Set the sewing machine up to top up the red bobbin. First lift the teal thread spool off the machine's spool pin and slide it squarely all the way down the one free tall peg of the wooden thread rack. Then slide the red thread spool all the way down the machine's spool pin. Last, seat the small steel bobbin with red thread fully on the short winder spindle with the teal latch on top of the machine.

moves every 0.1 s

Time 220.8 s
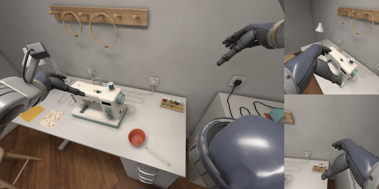C544 R569540347465582545551476583096t515488623i521606624m504606625r487607622l472604602e609573288 L435564330532574559580513441096t515512623i521394624m504394625r487393622l472396602e386580256

R499499498t500501500i500499500m500499500r500499500 L500499498
R494501500500499500500t500509501i500491501m500491500r500491500l500493504
R485505504500497500500t500511501i500487501m500488500r500488500l500491505
R474510509499496500500t500515501i500486501m500488500r500488500l501491504 L499500499
R463514513499494500500t500513500i500488500m500488500r500488500l501490504
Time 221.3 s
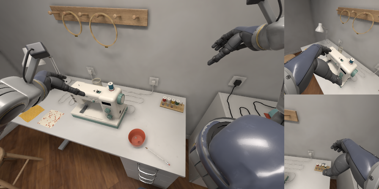C544 R561543350463583542547477586076t515501624i521591626m504594625r488594622l472595607e608573292 L435564330532574559580513441096t515512623i521394624m504394625r487393622l472396602e386580256

R457516515499493500500t500512500i500489500m500488500r500488500l501492503
R454516516499492501500t500505500i500498500m500498500r500493500l500494502e489502523
R454516516499492501500t501520499i500491500m500495500r500495500l500494501
R454517515499492501500t500502500i500499500m500499500l500496500e490495518
R454517516499492501500t501514498i500492499m500494499e491492516
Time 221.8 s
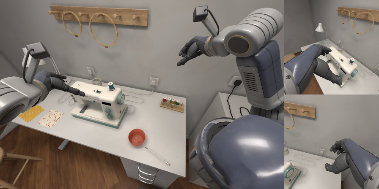C544 R538552358457583535535480592049t516519624i521581626m504585625r488584622l473585610e602573303 L435564330532574559580513441096t515512623i521394624m504394625r487393622l472396602e387580256

R454517516499492500500t499493500i500502500m500497500e486495522
R454517517499492500500e482501526
R454517517499492501500e479503526
R454517516499492501500t500496500i500501500e477502525
R454517516499493501500e473506526
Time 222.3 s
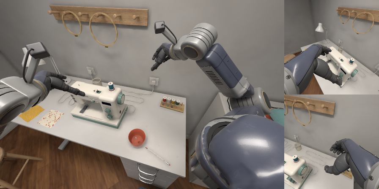C544 R510563369451584524519483597055t515512624i521582626m504582625r488583622l473585609e593573316 L435564330532574559580513441096t515512623i521394624m504394625r487393622l472396602e387580256

R454517516499493501500e469511526
R454517517499492501500
R454517517499492501500
R454517517499492500500
R454517517499492500500e470501517
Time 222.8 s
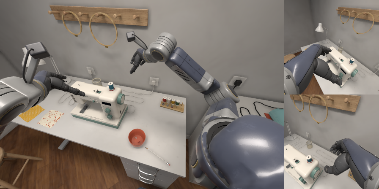C544 R484573379448584514504486599056t515511624i521582626m504582625r488583622l473585609e576577329 L435564330532574559580513441096t515512623i521394624m504394625r487393622l472396602e387580256

R454517516499493501500e470501515
R455517517499493501500e470504513
R455517517499492501500e467504512
R456516517499492501500e466501511
R458515516499493501500
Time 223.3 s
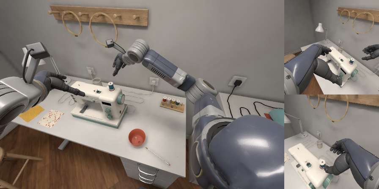C544 R461582387446584504490489599056t515511624i521582626m504582625r488583622l473585609e559578336 L435564330532574559580513441096t515512623i521394624m504394625r487393622l472396602e387580256

R465512513499495501500
R475509509500496501500
R487504505
hold
R501498500500500500500
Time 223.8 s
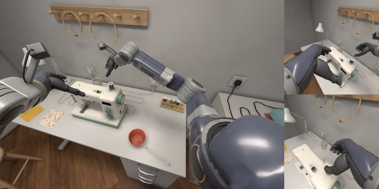C544 R449587392445583500484489598056t515511624i521582626m504582625r488583622l473585609e550579338 L435564330532574559580513441096t515512623i521394624m504394625r487393622l472396602e387580256

R501499499
R500499499
hold
hold
R501498498
hold
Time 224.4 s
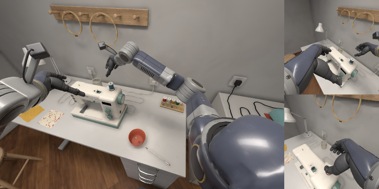C544 R449587392445584500484490598056t515511624i521582626m504582625r488583622l473585609e550579338 L435564330532574559580513441096t515512623i521394624m504394625r487393622l472396602e387580256

hold
hold
L500500498
R500505499e500504501 L500505498e500507499
R500513499e500513501 L500514499e500515500
R500520499e499521500 L501521499e500522500
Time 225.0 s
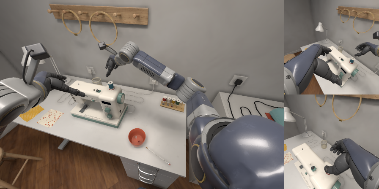C544 R449587392445583500484490598056t515511624i521582626m504582625r488583622l473585609e550578338 L435564330532574559580513441096t515512623i521394624m504394625r487393622l472396602e387580256

R500524499e499524500 L500523499e500524499
R500524499e499523500 L500523499e500524499
R501519498e499521500 L500519499e500522500
R501511498e499514501 L501512498e500514501
hold
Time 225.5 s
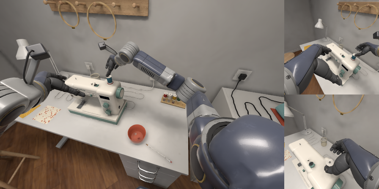C544 R450587392445584500484490598056t515511624i521582626m504582625r488583622l473585609e550579338 L435565330532574559580512441096t515512623i521394624m504394625r487393622l472396602e387581256

hold
hold
L500500499
hold
R500503499t500506500i500495500m500495500r500495500l500496500
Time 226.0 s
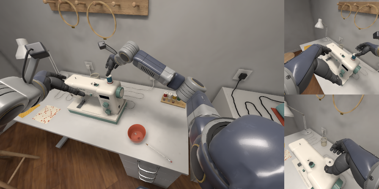C544 R450587392445584500484490598056t515511624i521582626m504582625r488583622l473585609e550578338 L435564330532574559580513441096t515512623i521394624m504394625r487393622l472396602e387580256

R500509499
R500516499i500495500m500495500r500495500l500496500
R500520499i500499500m500499500r500496500l500496500
R500520499t501510499i500494499m500497499l500497500
R501518499t500500501i500499500m500499500
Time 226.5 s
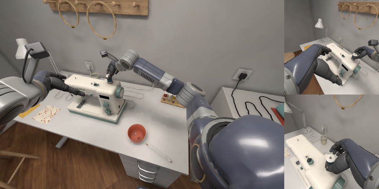C544 R449596392445584500484490598040t515521624i521575625m504576625r488576622l473578609e550583336 L435564330532574559580513441096t515512623i521394624m504394625r487393622l472396602e387580256

R501513498t500508499i500494499m500497499
Rt499496500i500501500m500500501
Rt500498500i500501500
hold
hold
Rt500506500i500494500m500493499r500493500l500494500
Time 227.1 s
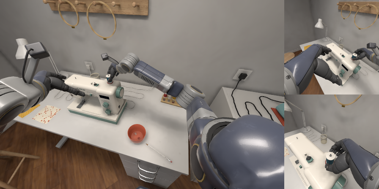C544 R450599392445584500484490598042t515519624i521575625m504576626r488576622l473578609e551586336 L435564330532574559580513441096t515512623i521394624m504394625r487393622l472396602e387580256

R501499500t500512500i500489500m500488499r500488500l500489500
Rt500505500i500494500m500494500r500494500l500494500
Rt500505499m500499500r500495500l500495500
Rt501509497i500498499m500500499l500498500
Rt501514496i500495498m500498498
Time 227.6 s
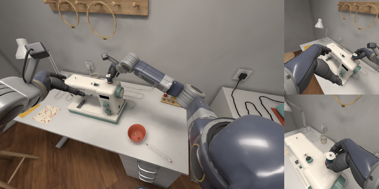C544 R450599392445584500484490598028t515526624i521568625m504568625r488566622l472568609e551586336 L435564330532574559580513441096t515512623i521394624m504394625r487393622l472396602e387580256

R500499499m500498499
Ri500494498m500497499r500498500l500498500
R500498500i499494499
R500493500
R500487499t501512497e499491503
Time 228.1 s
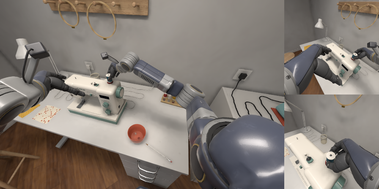C544 R450598392445584500484490598025t515527624i521567625m504567624r488564622l472566609e550585336 L435564330532574559580513441096t515512623i521394624m504394625r487393622l472396602e387580256

R501482499501500501500i500494499m500497500e500488504
R501478500
R501474499
R502471499
R512472501500501500500
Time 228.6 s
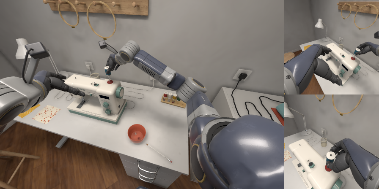C544 R451584392444583500484489598025t515527624i521568625m504567625r488563622l472566609e550578338 L435564330532574559580513441096t515512623i521394624m504394625r487393622l472396602e387580256

R525475502500503500500
R540485504500505500500e525494496
R550495505500506500500t501513497i500493498m500496498r500499500l500499500e533502491
R555501506500507500500e535509487
R554503506500507500500e533510485
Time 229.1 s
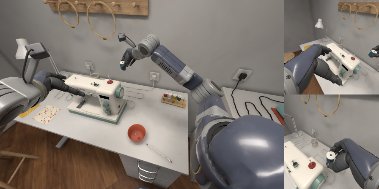C544 R475580395445583507495489599025t515528624i521568625m504568625r488563622l472565609e564578334 L435564330532574559580513441096t515512623i521394624m504394625r487393622l472396602e387580256

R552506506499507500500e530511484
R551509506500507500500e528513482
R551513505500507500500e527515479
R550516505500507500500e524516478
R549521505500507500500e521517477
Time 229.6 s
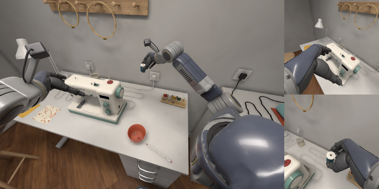C544 R503587399446583514509489599025t515528624i521568625m504568625r488563622l472565609e581585323 L435564330532574559580513441096t515512623i521394624m504394625r487393622l472396602e387580256

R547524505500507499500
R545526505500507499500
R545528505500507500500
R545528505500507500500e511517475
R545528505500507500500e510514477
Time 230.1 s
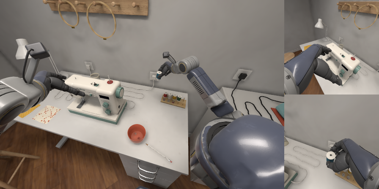C544 R529602403448583521522489597025t515528624i521568625m504568625r488563622l472565609e589597309 L435564330532574559580513441096t515512623i521394624m504394625r487393622l472396602e387580256

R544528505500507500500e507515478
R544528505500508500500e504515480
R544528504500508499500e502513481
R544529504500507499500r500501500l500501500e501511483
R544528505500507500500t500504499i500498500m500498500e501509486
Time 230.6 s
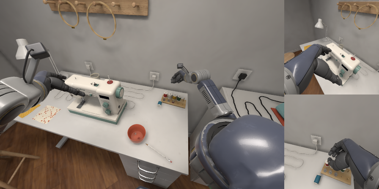C544 R554619407452583528535490593007t516540621i521561623m504564623r488563622l472565609e591604297 L435564330532574559580513441096t515512623i521394624m504394625r487393622l472396602e387580256

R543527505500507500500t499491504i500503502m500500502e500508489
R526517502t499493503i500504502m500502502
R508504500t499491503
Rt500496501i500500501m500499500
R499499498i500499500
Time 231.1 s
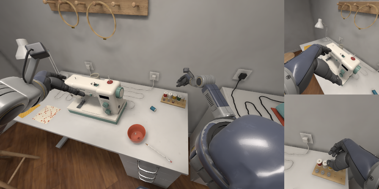C544 R563625408453583530540490591018t515531624i521564626m504564625r488563622l472566609e591606294 L435564330532574559580513441096t515512623i521394624m504394625r487393622l472396602e386580256

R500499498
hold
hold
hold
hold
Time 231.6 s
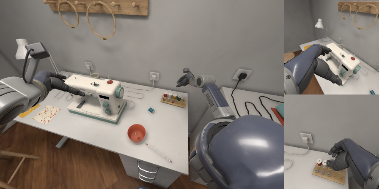C544 R563625408453583530540490591018t515531624i521563625m504563625r488563622l472566609e591606294 L435564330532574559580513441096t515512623i521394624m504394625r487393622l472396602e386580256

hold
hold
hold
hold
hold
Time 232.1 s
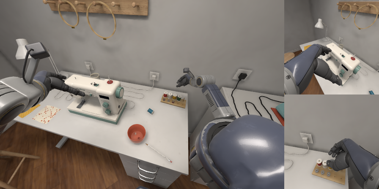C544 R563625408453583530540490591018t515531624i521563625m504563625r488563622l472566609e591606294 L435564330532574559580513441096t515512623i521394624m504394625r487393622l472396602e386580256

hold
hold
hold
R491504494501502500500t500494500i500506500m500506500r500506500l500506500
R481510488503504500500t500486500i500514500m500514500r500514500l500512500
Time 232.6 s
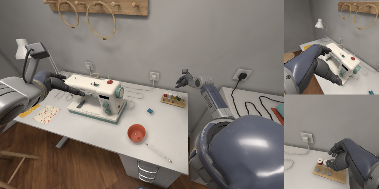C544 R562626407454583531541489591019t515530624i521564625m504564625r488564622l472567609e590608293 L435564330532574559580513441096t515512623i521394624m504394625r487393622l472396602e386580256

R470516481505506500500l500512500
R462520477506508500500l500509500
R458522475507509500500e459539473
R457524474507510499500e451537470
R457524474506510499500
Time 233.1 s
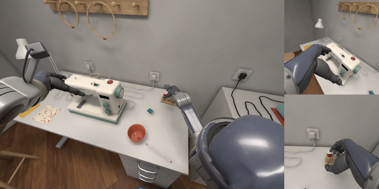C544 R540638395461578548556478580045t515517624i521577625m504577625r488577622l472580610e571627279 L435564330532574559580513441096t515512623i521394624m504394625r487393622l472396602e387580256

R457524475506509499500
R460526476506508499500
R465528478505507499500
R472529482503505499500
R478527486502503500500
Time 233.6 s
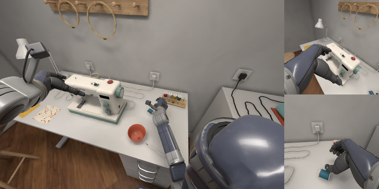C544 R521653385468574559565471570045t515517624i521577625m504577625r488577622l472580610e539636261 L435564330532574559580513441096t515512623i521394624m504394625r487393622l472396602e387580256

R484524490501502500500e474497485
R490519493e482497491
R496510496e492499496
R499503498e499500499
Re502501500
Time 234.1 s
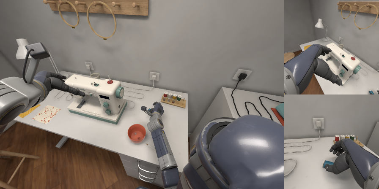C544 R517660383469573560566471569045t515517624i521577625m504577625r488577622l472580610e530635256 L435564330532574559580513441096t515512623i521394624m504394625r487393622l472396602e387580256

hold
hold
hold
R501500498
hold
hold
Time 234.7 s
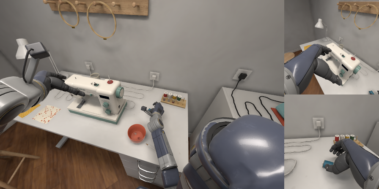C544 R517660382469574560566471569045t515517624i521577625m504577625r488577622l472580610e530635256 L435564330532574559580513441096t515512623i521394624m504394625r487393622l472396602e387580256

R501499499
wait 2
R501507499501501500500e504500501
R501514498e506501501
R501516498501501500500
R501515499500502500500
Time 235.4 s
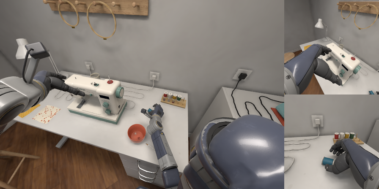C544 R517665382470573561567470568045t515517624i521577625m504577625r488577622l472580610e531635256 L435564330532574559580513441096t515512623i521394624m504394625r487393622l472396602e387580256

R500513498
R501511498500500500500
R500506498
hold
R500501499
Rt499499500
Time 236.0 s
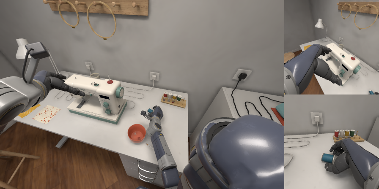C544 R517669382470573562567470568044t516518624i521577625m504577625r488577622l472580610e531635256 L435564330532574559580513441096t515512623i521394624m504394625r487393622l472396602e387580256

Rt499498500
Rt499504500i500496500m500496500r500495500l500498500
Rt499511500i500488500m500489500r500488500l500490500
R501500500500501500500m500489500
Rt499503500i500499500m500499500r500496500
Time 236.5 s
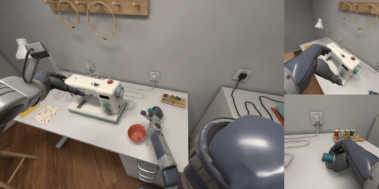C544 R517669382471573562568470567028t515525625i521568626m504568625r488568622l472571610e532635256 L435564330532574559580512441096t515512623i521394624m504394625r487393622l472396602e387580256

Rt500507498i500498499m500500499r500497500l501495499
Rt501510497i500497499m500499499
Rt501507498r500497500l500497500
Rt500506499i500495499m500497500r500496499
Rt500507499i499494499m501496500r500497499
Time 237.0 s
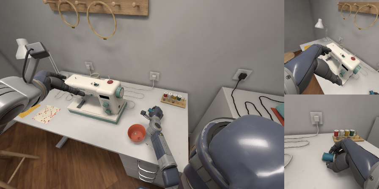C544 R517669382471573562568470567027t515528624i521569625m504570625r488566622l472567609e532635256 L435564330532574559580513441096t515512623i521394624m504394625r487393622l472396602e387580256

R500499499t500510498i499493498m501496499
R500495499t501512497r500499500
R500490499t501510498i500494499
R501485498t501507498i500496499m500498499
R502481499499500500500
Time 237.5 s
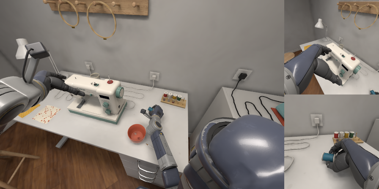C544 R517665382471573561568471567026t515527624i521569625m504569625r488564622l472567609e531635256 L435564330532574559580513441096t515512623i521394624m504394625r487393622l472396602e387580256

R506477502497499496500i500495499
R511474505494498492500
R516470507491498489500t500508498i500494499m500497499l500499500
R518468509489498487500
R519470510488497487500t501510498m500496499
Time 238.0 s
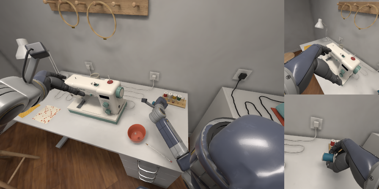C544 R524650386484586549560470574026t515527624i521568625m504569625r488564622l472566609e552635271 L435564330532574559580513441096t515512623i521394624m504394625r487393622l472396602e387580256

R520475510488497487500t501511497i500493498e538482549
R521481510489498486500t501510498i500494499e529481543
R523486511489498486500t501507499i500495499m500497500
R524492512488497487500
R525495513489497487500m500497499
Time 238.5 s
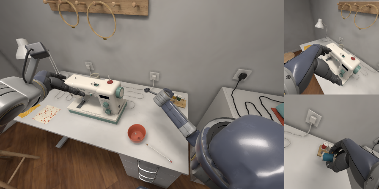C544 R538643391505596528548473583026t515527624i521568625m504569625r488564622l472566609e567625293 L435564330532574559580513441096t515512623i521394624m504394625r487393622l472396602e387580256

R526498513489498486500t501509498i499494499m500496499r500498500l500499500
R526499512489498486500
R526499512489498486500e510480524
R525499512489498487500e509479523
R525499512489497487500
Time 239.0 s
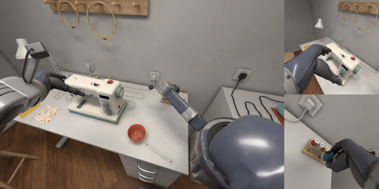C544 R553643398529595507538481590026t516527624i521568625m504568625r488562622l472565609e573615306 L435564330532574559580513441096t515512623i521394624m504394625r487393622l472396602e387580256

R526499512489497486500
R526500512489498486500
R525500512489498487500
R525500512489497487500
R525500512490497486500
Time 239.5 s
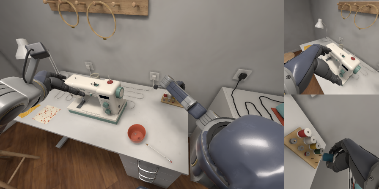C544 R568643405553584489530493595026t516527624i521568625m504568625r488562622l472565609e573605315 L435564330532574559580513441096t515512623i521394624m504394625r487393622l472396602e387580256

R525500512490497486500
R525502512489497487500t500511497i500493498e493482518
R524507511490498488500t500513497i500492498m500496499
R521512509493498490500m500495498
R515516506496498494500
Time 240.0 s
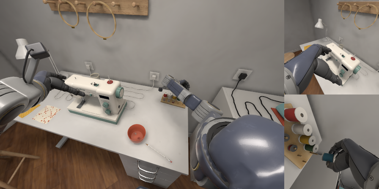C544 R582647411571567478526504597026t515527624i521568625m504568625r488562622l472565609e568598323 L435564330532574559580513441096t515512623i521394624m504394625r487393622l472396602e387580256

R509516503498499497500
R504509500
R500502498t500509498i500494499m500497499
hold
hold
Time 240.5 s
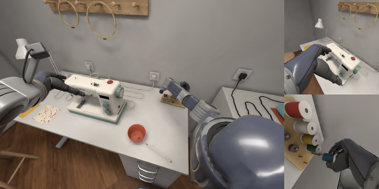C544 R583651411572566478525505597026t515527624i521568626m503568625r488562622l472565609e566599324 L435564330532574559580513441096t515512623i521394624m504394625r487393622l472396602e387580256

hold
hold
R499499499
R498499499
hold
R499498498
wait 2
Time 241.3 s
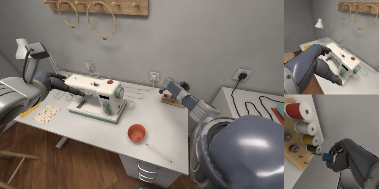C544 R583651411572566478525505597026t515527624i521568626m503568625r488562622l472565609e566599324 L435564330532574559580513441096t515512623i521394624m504394625r487393622l472396602e387580256

R500499498502500500500
R500500497504500500500
R500501497506500500500
R500500497506500501500
R500501496505500501500
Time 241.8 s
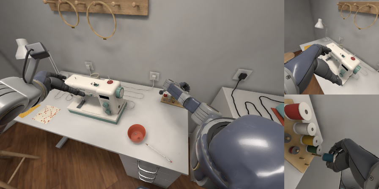C544 R583652411571568483525498597026t515527624i521568626m503568625r488562622l472565609e569601322 L435564330532574559580513441096t515512623i521394624m504394625r487393622l472396602e387580256

R500503497
R500504499
R500504499
R499504499
R499504498
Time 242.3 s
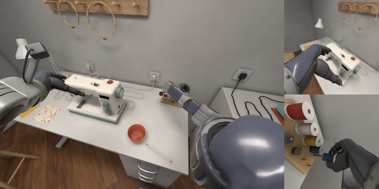C544 R583654411571569485525495597026t515527624i521568626m503568625r488562622l472565609e568602321 L435564330532574559580513441096t515512623i521394624m504394625r487393622l472396602e387580256

R500504498
R500504499
R499504499
R499504499
R500504498
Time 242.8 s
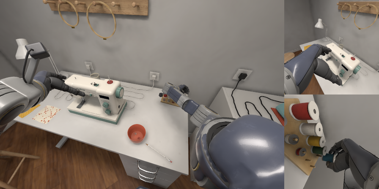C544 R583657411571569484525496597026t515527624i521568626m503568625r488562622l472565609e567603321 L435564330532574559580513441096t515512623i521394624m504394625r487393622l472396602e387580256

R500503498
R500503499
R500504499
R500504499
R499504499
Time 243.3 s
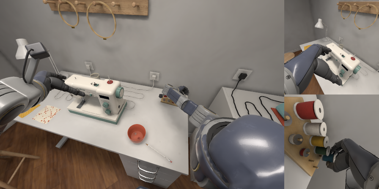C544 R583660411571569484525496597026t515527624i521568626m503568625r488562622l472565609e566603321 L435564330532574559580513441096t515512623i521394624m504394625r487393622l472396602e387580256

R499504499
R500504498
R500503498
R500503498
R500504499
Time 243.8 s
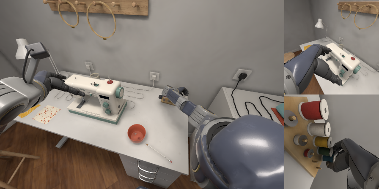C544 R583663411571569485525495597026t515527624i521568626m503568625r488562622l472565609e565604321 L435564330532574559580513441096t515512623i521394624m504394625r487393622l472396602e387580256

R500504499
R499503499
hold
hold
hold
R500499498t501507499i500496499
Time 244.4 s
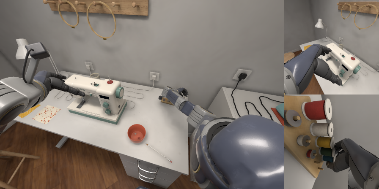C544 R583664411571569485525495597026t514527624i521568626m503568625r488562622l472565609e564604322 L435564330532574559580513441096t515512623i521394624m504394625r487393622l472396602e387580256

R500498498t500502500i500498500m500499500
Rt500499500i500501500m500501500r500501500l500501500
Rt500498500i500502500m500502500r500503500l500503500
Rt500497500i500504500m500504500r500504500l500504500
Rt500496500i500505500m500505500r500505500l500505500
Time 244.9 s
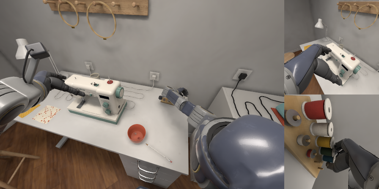C544 R583664410571569484525496597030t514525625i521569626m503570625r488564622l472566609e564604321 L435564330532574559580513441096t515512623i521394624m504394625r487393622l472396602e387580256

Rt500492500i500507500m500507500r500511500l500512500
Rr500511500
Rt501495500
R499496499t501496500i500503500m501503500r500506500l501505500
R499491499t501496500i500504500m501503500r500505500l501504500
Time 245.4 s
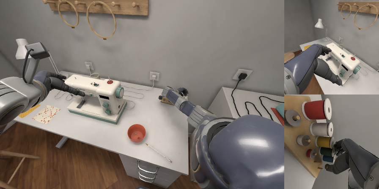C544 R583664411571569485525496597046t515517625i521577626m503578625r488577622l472580610e564604321 L435564330532574559580513441096t515512623i521394624m504394625r487393622l472396602e387580256

R500485498
R501479498t500498500e509493502
R498475500
R490473502501497501500
R479477505501494504500
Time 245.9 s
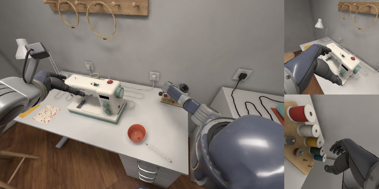C544 R581653411571569486524495597052t515513625i521580626m504580625r488581622l473582610e569602321 L435564330532574559580513441096t515512623i521394624m504394625r487393622l472396602e387580256

R467487510502491506500
R458495514503488508500
R454498516503486509500
R455499515503486509500
R459499513503487508500
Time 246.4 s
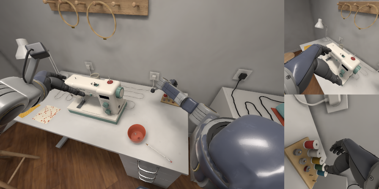C544 R561650419562578503505493600052t515513625i521580626m504580625r488581622l473582610e566602323 L435564330532574559580513441096t515512623i521394624m504394625r487393622l472396602e387580256

R466501511503490507500e491497506
R478506507502494504500
R488508503501496502500
R496505500
hold
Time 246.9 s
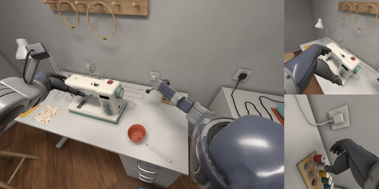C544 R548653424554583513491490599052t515513625i521580626m504580625r488581622l473582610e563602324 L435564330532574559580513441096t515512623i521394624m504394625r487393622l472396602e387580255

hold
hold
hold
R500505499500500501500t500505500i500495500m500495500r500495500l500497500
R500513499
R499517499t500502500i500499500m499500500l500496500
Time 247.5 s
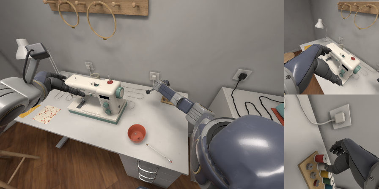C544 R548655424553584513492490599048t515515625i521578626m504578625r488579622l473581610e562603324 L435564330532574559580513441096t515512623i521394624m504394625r487393622l472396602e387580256

R500518498t500507499i500497499m500499500
R500516498t500501500i500499500
R500512499
R500506499
hold
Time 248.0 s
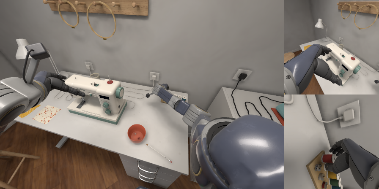C544 R548664424553583513492490599042t515519625i521576626m504576625r488576622l473578610e559604323 L435564330532574559580513441096t515512623i521394624m504394625r487393622l472396602e387580256

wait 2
R500499498t500508500i500491500m500492500r500491500l500493500
R500499498500499500500t500512500i500488500m500488500r500488500l500490500
Rt500503500i500497500m500498500r500494500l500493500
Rt500506499i500496499m500498500r500495500l500493500
Rt501511497i499495498m500498499r500497500
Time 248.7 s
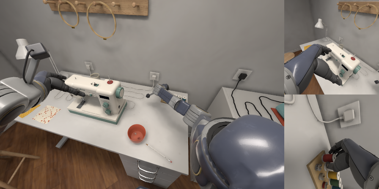C544 R548664424553584514491490599029t515525625i521569626m504570625r488567622l473569610e560605323 L435564330532574559580513441096t515512623i521394624m504394625r487393622l472396602e387580256

Rt501516496i499491498m500495499r500495500l500495500
hold
Ri500492498
R499498499i500491498m500495499
R499494499
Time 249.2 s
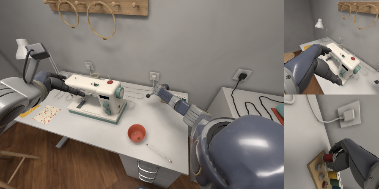C544 R548664424553584514491490599025t515528624i521567625m504569626r488562622l473564610e559604323 L435564330532574559580513441096t515512623i521394624m504394625r487393622l472396602e387580256

R500488499m500495498
R501483499
R500479498
R500475498
R499472498e508491504
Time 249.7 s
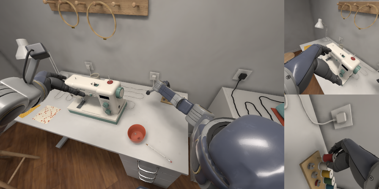C544 R548655424553584514491490599025t515527624i521567625m504568625r488562622l473564610e563603323 L435564330532574559580513441096t515512623i521394624m504394625r487393622l472396602e387580256

R493467497500497500500
R488461494500493500500
R482456492500490500500
R478454490500489500500
R473455488500487500500e508487504
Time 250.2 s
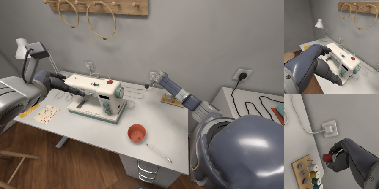C544 R541636422551584520479489597025t515527624i521567625m504568625r488562622l473564610e569598323 L435564330532574559580513441096t515512623i521394624m504394625r487393622l472396602e387580256

R469458487500486500500e506485506
R468459487500486500500e503485507
R468460487500486500500e500485508
R467460487500485500500e499484509
R467460486500485500500
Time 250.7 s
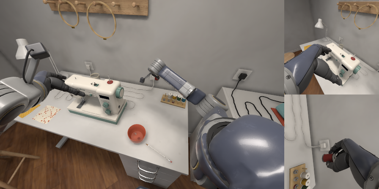C544 R522611416543583535451489587025t515527624i521567625m504568625r488562622l473564610e571590326 L435564330532574559580513441096t515512623i521394624m504394625r487393622l472396602e387580256

R467460486500485500500
R467460487500485500500
R466462486500485500500
R464464485500485500500e489478512
R461467485500485500500
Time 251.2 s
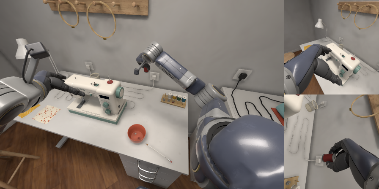C544 R503590409532583546428489569025t515527624i521567625m504568625r488562622l473564610e568580332 L435564330532574559580513441096t515512623i521394624m504394625r487393622l472396602e387580256

R459471484500484500500
R457477483500484500500
R455482483500484500500
R453487482500484500500e478490508
R453492482500484501500e477492507
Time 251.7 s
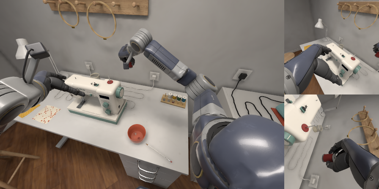C544 R478579400517583553411490544025t515527624i521567625m504568625r488562622l473564610e557573337 L435564330532574559580513441096t515512623i521394624m504394625r487393622l472396602e387580256

R452496482500485501500e475495506
R452499482500485500500
R454502483500486500500
R459505484500488500500
R474511489501492500500
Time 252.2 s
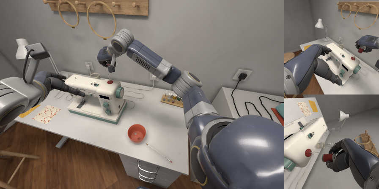C544 R452580392502584555402490519025t515527624i521567625m504568625r488562622l473564610e543572340 L435564330532574559580513441096t515512623i521394624m504394625r487393622l472396602e387580256

R489515494501496501500
R498510498500498501500
hold
hold
hold
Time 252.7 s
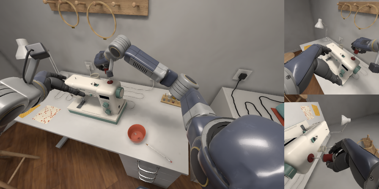C544 R449584391499583555402490515025t515527624i521567625m504568625r488562622l473564610e542575339 L435564330532574559580513441096t515512623i521394624m504394625r487393622l472396602e387580256

hold
hold
hold
R501500499
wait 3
R501500498499500500500
R502501497497500499500
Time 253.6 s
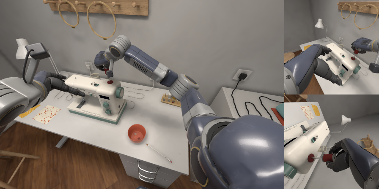C544 R449584391499584555402490515025t515527624i521567625m504568625r488562622l473564610e542575339 L435564330532574559580513441096t515512623i521394624m504394625r487393622l472396602e387580256

R502503498496500499500
R501504499
R500505499
R500505498t500513497
R501505498
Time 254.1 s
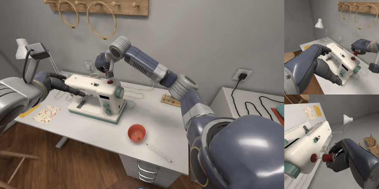C544 R449587390500586552402491515025t515527624i521567625m504568625r488562622l473564610e542576339 L435564330532574559580513441096t515512623i521394624m504394625r487393622l472396602e387580256

R501504499e502500500
R501504499
R501504499
R500505499
R500505499
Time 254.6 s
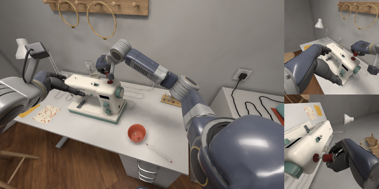C544 R450590390500586552402491515025t514527624i521567625m504568625r488562622l473564610e543577339 L435564330532574559580513441096t515512623i521394624m504394625r487393622l472396602e387580256

R500505499
R500505499
R501505499
R501505498
R500504498
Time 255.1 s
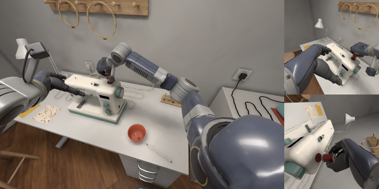C544 R450593390500586552402491515025t514527624i521567625m504568625r488562622l473564610e543579338 L435564330532574559580513441096t515512623i521394624m504394625r487393622l472396602e387580256

R500504499
R500505499
R501505499
R501504498
R500504499
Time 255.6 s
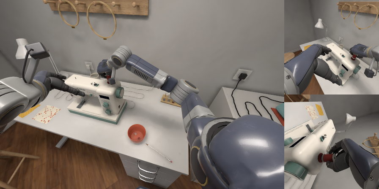C544 R450596390500586552402491515025t514527624i521567625m504568625r488562622l473564610e544581338 L435564330532574559580513441096t515512623i521394624m504394625r487393622l472396602e387580256

R500505499
R500505498
R500505498
R501505499
R501503499
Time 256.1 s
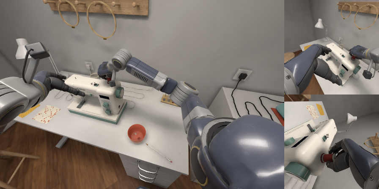C544 R449599390500586552402491515025t514527624i521566625m504568625r488562622l473564610e544583337 L435564330532574559580513441096t515512623i521394624m504394625r487393622l472396602e387580256

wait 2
Rt501507498i500496499m500498499
Rt501500500i501500500m500499500
R500499499t500498500i500502500m500501500r500502500l500502500
Rt500497500i500503500m500503500r500503500l500503500
Rt500497500i499504500m500504500r500505500l500505500
R501499499t500492500i500507500m500508500r500511500l500511500
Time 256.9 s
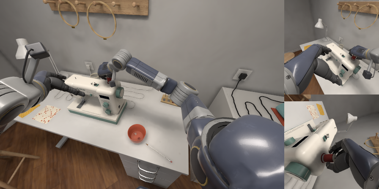C544 R449599390500586552402491515031t514524624i521570626m504571625r488565622l473567610e544583337 L435564330532574559580513441096t515512623i521394624m504394625r487393622l472396602e387580256

R501499499t501492500i500507500m500506500r500511500l500512500
Rr500510500l500510499
R500495499
R500489499t500499500
R500482499
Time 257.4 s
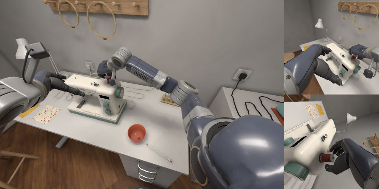C544 R449596390500585552402491515045t515516624i521577626m504577625r488577622l472580609e544582338 L435564330532574559580513441096t515512623i521394624m504394625r487393622l472396602e387580256

R500477498e497485504
R503473499e499483504
R506471500e499482504
R513476502
R522483504
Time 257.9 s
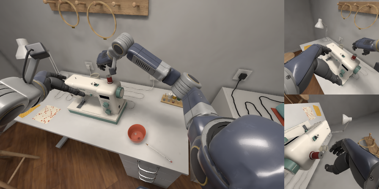C544 R453583391500586552402491515046t515516624i521577626m504577625r488577622l472580609e544574340 L435564330532574559580513441096t515512623i521394624m504394625r487393622l472396602e387580256

R525490504
R520495503
R511498502
R504499500
hold
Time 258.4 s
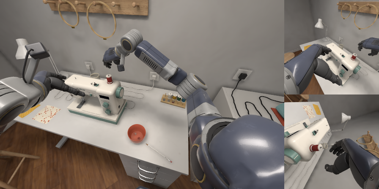C544 R460581393500586552402491515046t515516624i521577626m504577625r488577622l472580609e550574339 L435564330532574559580513441096t515512623i521394624m504394625r487393622l472396602e387580256

hold
hold
Rt500499500i499502500m500499500
Rt500493501i498510501m501488495r500493498l500498500
Rt500483501i496520501m501472476r501473484l502483497
Rt500476499i495525498m502471461r502464464l506466482
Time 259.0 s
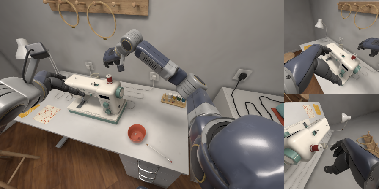C544 R460581393500586552402491515054t515505626i519592627m503556611r488560614l474570608e550574339 L435564330532574559580513441096t515512623i521394624m504394625r487393622l472396602e387580256

Rt500478498i496519497m503480458r502472450l506462461
Rr501488461l503476457
Rm500497491r501498480l501492472
Rm500499495
Rt500503501i500499500m500500497r500500498l501501496
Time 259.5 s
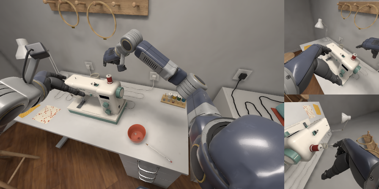C544 R460581393500586552402491515071t515488623i516606624m506543576r490539568l478538564e550574339 L435564330532574559580513441096t515512623i521394624m504394625r487393622l472396602e387580256

R506498500500501500500t500511502i499491502l501501496
R515497501500502500500t500516501i499489501
R528496502500504499500i499484501
R540495504501506499500t500509499i500488500
R546498505501506499500t500511500i500488500e529503492
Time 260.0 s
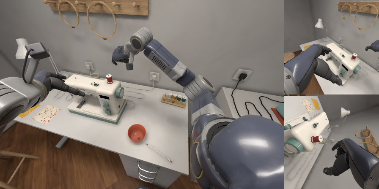C544 R475579395505585553403492522045t515505624i515587625m506544574r490540566l479539560e557575337 L435564330532574559580513441096t515512623i521394624m504394625r487393622l472396602e387580256

R548503506500507498500t500515500i500488500e530504490
R548508506500507498500t500514500i500488500e528508488
R547513505500507499500t500511500i500488500e527513485
R546519505500508498500t500508500i500489500e526516483
R543524505500508498500t500507500i500495500e523518482
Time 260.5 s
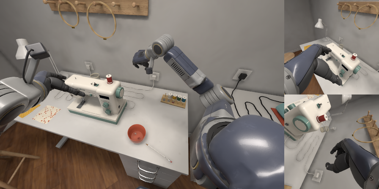C544 R501587398514585551407495535019t515523624i515570625m506543574r490540566l479539560e573581329 L435564330532574559580513441096t515512623i521394624m504394625r487393622l472396602e387580256

R540528505500507498500t500502500i500495500
R537532504501507498500i500499500
R536534504501507498500t501503499i501494499m500500499r500501499l500500499
R535534504500507499500t501500500i500499500m500501500l500500499
R535534504500507499500t501505499i501494499m500500499e511519478
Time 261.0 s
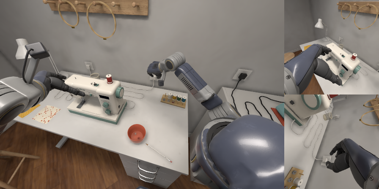C544 R522605401523584549412496547014t515526624i515566625m506544574r490540566l479539559e582594317 L435564330532574559580513441096t515512623i521394624m504394625r487393622l472396602e387580256

R535535504500506498500t501509498i501491498m500500497r500500497l500500498e510518478
R535535504501506498500t500499500i500501500m500500501r500500501l500500501e507519478
R535535503501507499500t499497501r500500501e505518479
R535534503500507499500m500500502
R535534504500507498500
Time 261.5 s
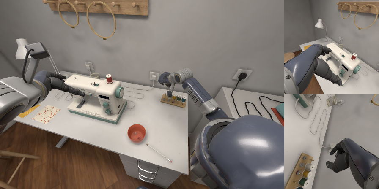C544 R542625404531583546419498558014t515526624i516566625m506544574r490540566l478539560e586604305 L435564330532574559580513441096t515512623i521394624m504394625r487393622l472396602e387580256

R534536504501506498500
R532537504501506499500
R528535503500505499500
R523533502500503499500
R518532501500502499500
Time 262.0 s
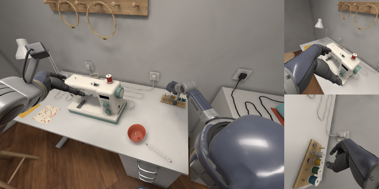C544 R557645406537582543424500565014t515526624i516567625m506544574r490540566l478539560e585611297 L435564330532574559580513441096t515512623i521394624m504394625r487393622l472396602e387580256

R515532501501502499500e497506494
R512528500
R508521500
R504512499
R501504499
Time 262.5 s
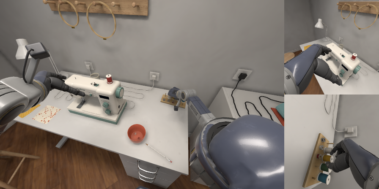C544 R562657407538582544425500566014t515526624i516567625m506544574r490540566l478539560e583614294 L435564330532574559580513441096t515512623i521394624m504394625r487393622l472396602e387580256

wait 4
R499498499
hold
hold
R499500499
R499506499
R499513499499500500500
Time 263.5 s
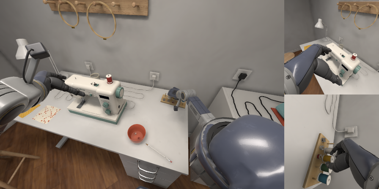C544 R562658407538582544425500566014t515526624i516567625m506544574r490540566l478539560e583614294 L435564330532574559580513441096t515512623i521394624m504394625r487393622l472396602e387580256

R498518499
R498519499
R499517498
R500513498
R500507499
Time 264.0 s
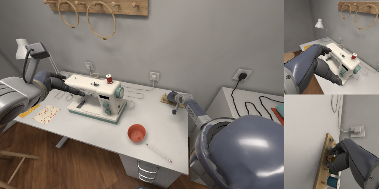C544 R562668407538582543425500566014t515526624i515566625m506544574r490540566l478539560e581616294 L435564330532574559580513441096t515512623i521394624m504394625r487393622l472396602e387580256

hold
hold
hold
Rt500506500i500497501
R497502499
Rt500506500i500496500
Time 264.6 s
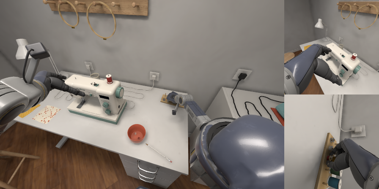C544 R561669407538582543425500566009t515529625i515563626m506544574r490540566l478539560e580616295 L435564330532574559580513441096t515512623i521394624m504394625r487393622l472396602e387580256

R499500498500500501500t500501500i501494500
R499500498t501504499i501496499
Rt501510497i501491497m500500498r500500498l501500498
Rt502516495i502487495m500500497r500500497
Rt502516495i502487495m500500497l501501497
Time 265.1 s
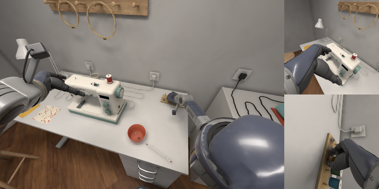C544 R561669407537582543425499566007t514530624i516560625m506544573r490540565l479539559e580616294 L435564330532574559580513441096t515512623i521394624m504394625r487393622l472396602e387580256

Rt502516495m500500497r500500497l501500497
R499496499i502487496m500500497r500500497
R499491499t502515496m500500497l500500498
R500485499t502512497i502489497m500500497r500500497l500500498
R499480499500499500500t501508498i501492497m500500497l500500498
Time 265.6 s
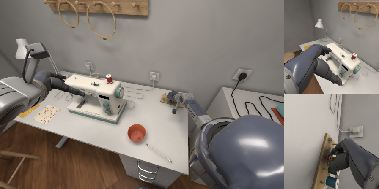C544 R561665407537582543425500566006t515531624i516561626m507544568r490540560l479539555e581616294 L435564330532574559580513441096t515512623i521394624m504394625r487393622l472396602e387580256

R496474498500497500500t501506499i501493498m500500497r500501497l500501498
R491468497500495500500m500500497e510490504
R485461496500493500500i501493498e511487506
R479456495500492500500t501507498r500501499l500501499e510486508
R474455494500490499500e509485511
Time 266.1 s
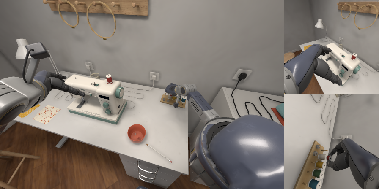C544 R553645405532582547417500556007t515530625i515561625m507544564r490541558l478541553e586611296 L435564330532574559580513441096t515512623i521394624m504394625r487393622l472396602e387580256

R470458493500489500500e507484513
R467460493500488500500
R466462492500487500500
R464464492500487500500
R463464492500487500500
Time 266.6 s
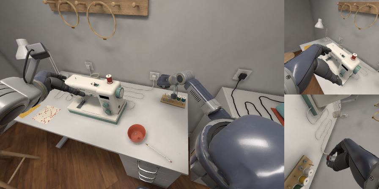C544 R534624402520582553406500535007t515530624i515561625m507544564r490542558l478541552e588602304 L435564330532574559580513441096t515512623i521394624m504394625r487393622l472396602e387580256

R463464492500487500500
R463464492500487500500
R463464492500488501500e494478523
R463465492500488501500
R463465492500487500500
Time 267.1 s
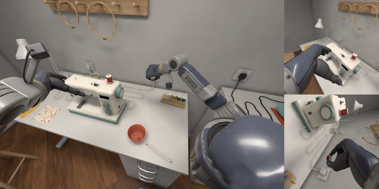C544 R513605398507582556401500512007t515530624i515561625m507544564r490542558l478541552e585591316 L435564330532574559580513441096t515512623i521394624m504394625r487393622l472396602e387580256

R462466492500487500500
R461469492500487500500
R459472491500486500500e479480523
R456475491500486500500e477479522
R455479490500486500500
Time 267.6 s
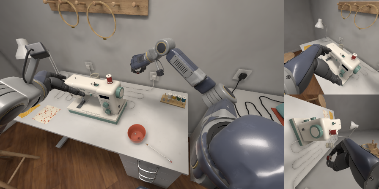C544 R490589394492582556401500485007t515530624i515561625m507544564r490542558l478541552e575580329 L435564330532574559580513441096t515512623i521394624m504394625r487393622l472396602e387580256

R453484490500487501500
R452488490500487501500
R451492490501487500500e465490515
R450495490501487500500e464489513
R450498490500487500500e462492510
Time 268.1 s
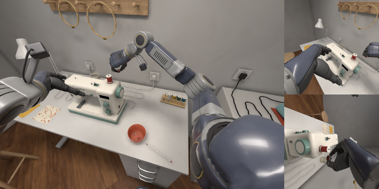C544 R465585390479582553407500463007t515530624i515561625m507544564r490542558l478541552e557574337 L435564330532574559580513441096t515512623i521394624m504394625r487393622l472396602e387580256

R451499490500487500500e459493508
R451499490500487501500e457492506
R451499490501487501500
R452501490501488500500
R456505491500489500500
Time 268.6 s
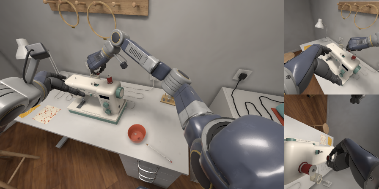C544 R435586385466582545420500440007t515530624i515561625m507544564r490542558l478541552e533569340 L435564330532574559580513441096t515512623i521394624m504394625r487393622l472396602e387580256

R470516493500492500500
R486526496500496501500t501508498i501493498m500500501
R497527498t501507498
R501521499
R501511499501500500500
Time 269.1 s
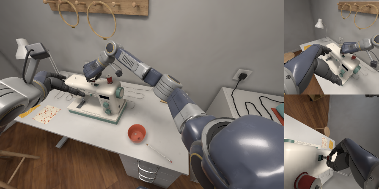C544 R428598383463582543423500436007t515530624i515561625m507544565r490542558l478541552e525574338 L435564330532574559580513441096t515512623i521394624m504394625r487393622l472396602e387580256

hold
hold
hold
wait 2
R502499499
R503500499
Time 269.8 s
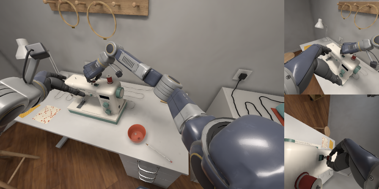C544 R429598383463582544423500436007t515530624i515561625m507544565r490542558l478541552e526575338 L435564330532574559580513441096t515512623i521394624m504394625r487393622l472396602e387580256

R502500499
hold
hold
hold
R501500499498500500500
R501501499497500500500
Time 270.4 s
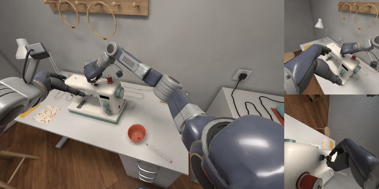C544 R429598384463583542423499436007t515530624i515561625m507544565r490542558l478541552e526575338 L435564330532574559580513441096t515512623i521394624m504394625r487393622l472396602e387580256

R501501498
R501502498
R501502499e499497501
R501502499
R501501499500500500500
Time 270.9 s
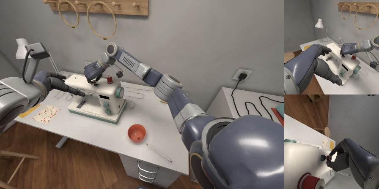C544 R429599383463583541423498436007t515530624i515561625m507544565r490542558l478541552e526574338 L435564330532574559580513441096t515512623i521394624m504394625r487393622l472396602e387580256

R501502499
hold
hold
Rt500508498i501492497
Rt501510498i502490497m500501499r500501499
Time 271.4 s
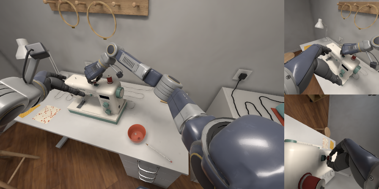C544 R429600383463583541424498436007t514530624i516561625m507544565r490542558l478541552e526575338 L435564330532574559580513441096t515512623i521394624m504394625r487393622l472396602e387580256

Rt501511497i502489496m500501498l500500499
Rt502512497i502488496
Rt502513496i502486495
Rt502514496r499501499
Rt503516496i503485495
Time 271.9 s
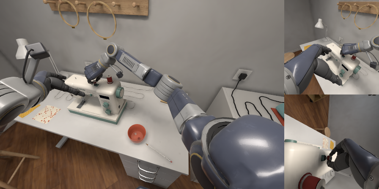C544 R429600383463583541424498436007t514531624i516560625m507545563r490543556l478541551e526575338 L435564330532574559580513441096t515512623i521394624m504394625r487393622l472396602e387580256

R501502499t503520493i503480492
R501504499t504521493i504479492
R501505499m500500499l501501500
R501506499i504479492
R501508499
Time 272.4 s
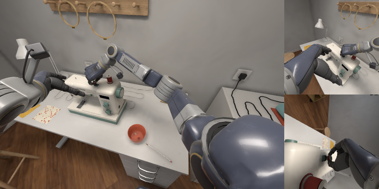C544 R429601384463583542424498436005t510532623i520559625m507545563r489543556l478542551e526576338 L435564330532574559580513441096t515512623i521394624m504394625r487393622l472396602e387580256

R501509500t508520493
R501509500t510520493
R500510500
Rt512520494
hold
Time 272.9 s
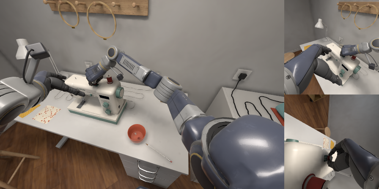C544 R429603384463583542424498436006t512531624i519559625m507545562r489543556l478542551e526577338 L435564330532574559580513441096t515512623i521394624m504394625r487393622l472396602e387580256

R501505499
hold
hold
R501503498t507518494i500482493
R501501498t503508498i500493498
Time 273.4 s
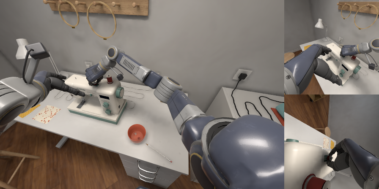C544 R429603384463583542423498436006t515531624i516560625m507545562r489543556l478542551e526577338 L435564330532574559580513441096t515512623i521394624m504394625r487393622l472396602e387580256

Rt500499500i501500500
R501500499t499498500i502501500
Rt499497500i501503500
R501498499
R501494499498500502500
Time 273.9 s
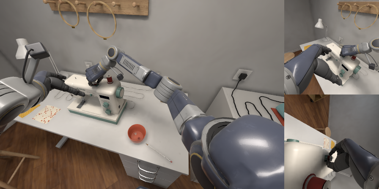C544 R429603383463583541424498436011t514528624i518563626m507545562r489543556l478542551e526577338 L435564330532574559580513441096t515512623i521394624m504394625r487393622l472396602e387580256

R501491499496500503500m500499503r500499502l500499501
R501491500496500504500t501500500i499501500m500499507r500498506l501498505
R501492500496500504500i498501500m500498507r500499504l500499503
R501495499t501501500m499499507r501497504l501498506
Ri498501500m499500505r501498504
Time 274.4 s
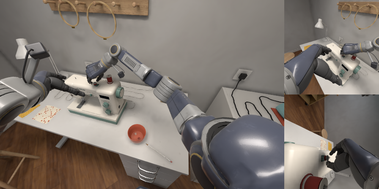C544 R429600384459584536424490436011t515528624i516565626m506543571r490541561l478540556e526576338 L435564330532574559580513441096t515512623i521394624m504394625r487393622l472396602e387580256

Rm500500502r500499504
Rm500500502r500501503l500500502
Rm500501502r500500502
hold
Rt500505500i500495500r500500501
R501499499
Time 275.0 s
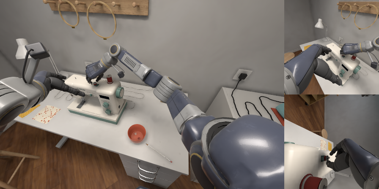C544 R429600384459584536424490436008t515530624i515563626m506544574r490540566l479539559e525576338 L435564330532574559580513441096t515512623i521394624m504394625r487393622l472396602e387580256

R501499500500500501500i500494500
Rt500504500i500494500
R501501499t500504500
R500502498t500504500i500497500
R500503498t500504499i501495498
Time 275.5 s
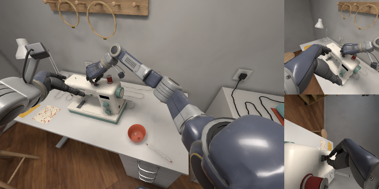C544 R429600384458583536424489436000t515536624i516556626m506544574r490540566l479539559e526577338 L435564330532574559580513441096t515512623i521394624m504394625r487393622l472396602e387580256

R501504498t500501500i500499500
R501505499t501501500
R501506499t502500500i500501500
R500508499t502504499i501496498m500500499r500500499l500500499
R500510499t503505499i501495498m500500497r500500497l501500497
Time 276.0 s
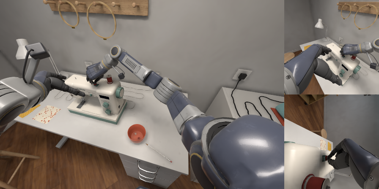C544 R429601384457583536424489436000t512539623i516554625m506544574r490540566l478539559e525578338 L435564330532574559580513441096t515512623i521394624m504394625r487393622l472396602e387580256

R500510499i501495499
Rt504507498i501493498m500500497r500500497
R500500500500500500500m500500497r500500497l500500498
R500500500500500499500t504505499i501496499m500500497l500500498
Rm500500497r500500497l500500498
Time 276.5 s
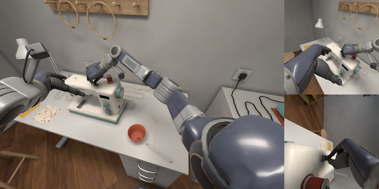C544 R429601384457583536424489436000t513539624i517553625m506544569r490540561l479539555e525578338 L435564330532574559580512441096t515512623i521394624m504394625r487393622l472396602e387580256

Rm500500497l500501498
Rm500500497r500501498
hold
Rt502504499l500501499
R501499499499500499500t501502499i500498499
R501495499t500499500i500501500m500500501r500499500l500500501
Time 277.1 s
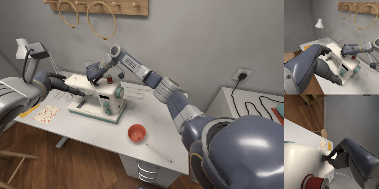C544 R429600384458583536424489436000t513539624i517553625m506544566r491541559l478541553e525577338 L435564330532574559580513441096t515512623i521394624m504394625r487393622l472396602e387580256

R501490499t500498500i500502500l500499501
R501485498t500497500i500503500
R501481497501501500500t501489500i499512500m500500502r500500503l500500502
R502477497500503500500t501484500i498517500m500500502r500500504l500500503
R506474493500504500500t501486501m500500502r500499503l500500503
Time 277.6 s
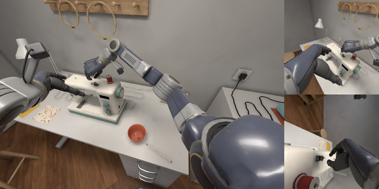C544 R429592383459584536423490437009t514530624i516563625m506544568r491540561l478540555e525574338 L435564330532574559580513441096t515512623i521394624m504394625r487393622l472396602e387580256

R511471488500505500500m500500502r500500502
R515474483500506500500i500503500m500500502r500500502l500500502e522496503
R517479480500506500500m500500502e525496503
R516485482500505500500m500500502r499500503l501499502
R512490487500503500500m500500502
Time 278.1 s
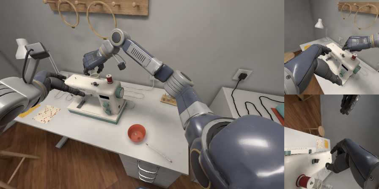C544 R436580376463584541417490446022t514521625i515572625m506544571r490540565l478540558e537571340 L435564330532574559580513441096t515512623i521394624m504394625r487393622l472396602e387580256

R506494492500502500500m500500502
Rm500500502
Rm500500502r500501500
Rt501500500
hold
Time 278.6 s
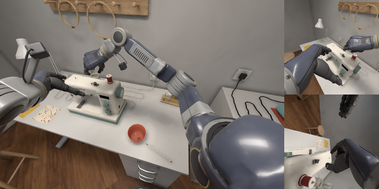C544 R438579374464584541416490447022t514521625i515572625m506544574r490540566l479539559e539572340 L435564330532574559580513441096t515512623i521394624m504394625r487393622l472396602e387580256

hold
hold
hold
hold
hold
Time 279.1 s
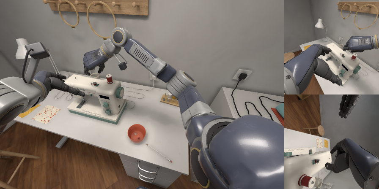C544 R438579374464584541416490447022t515521625i515572625m506544574r490540566l479539559e539572340 L435564330532574559580513441096t515512623i521394624m504394625r487393622l472396602e387580256

done
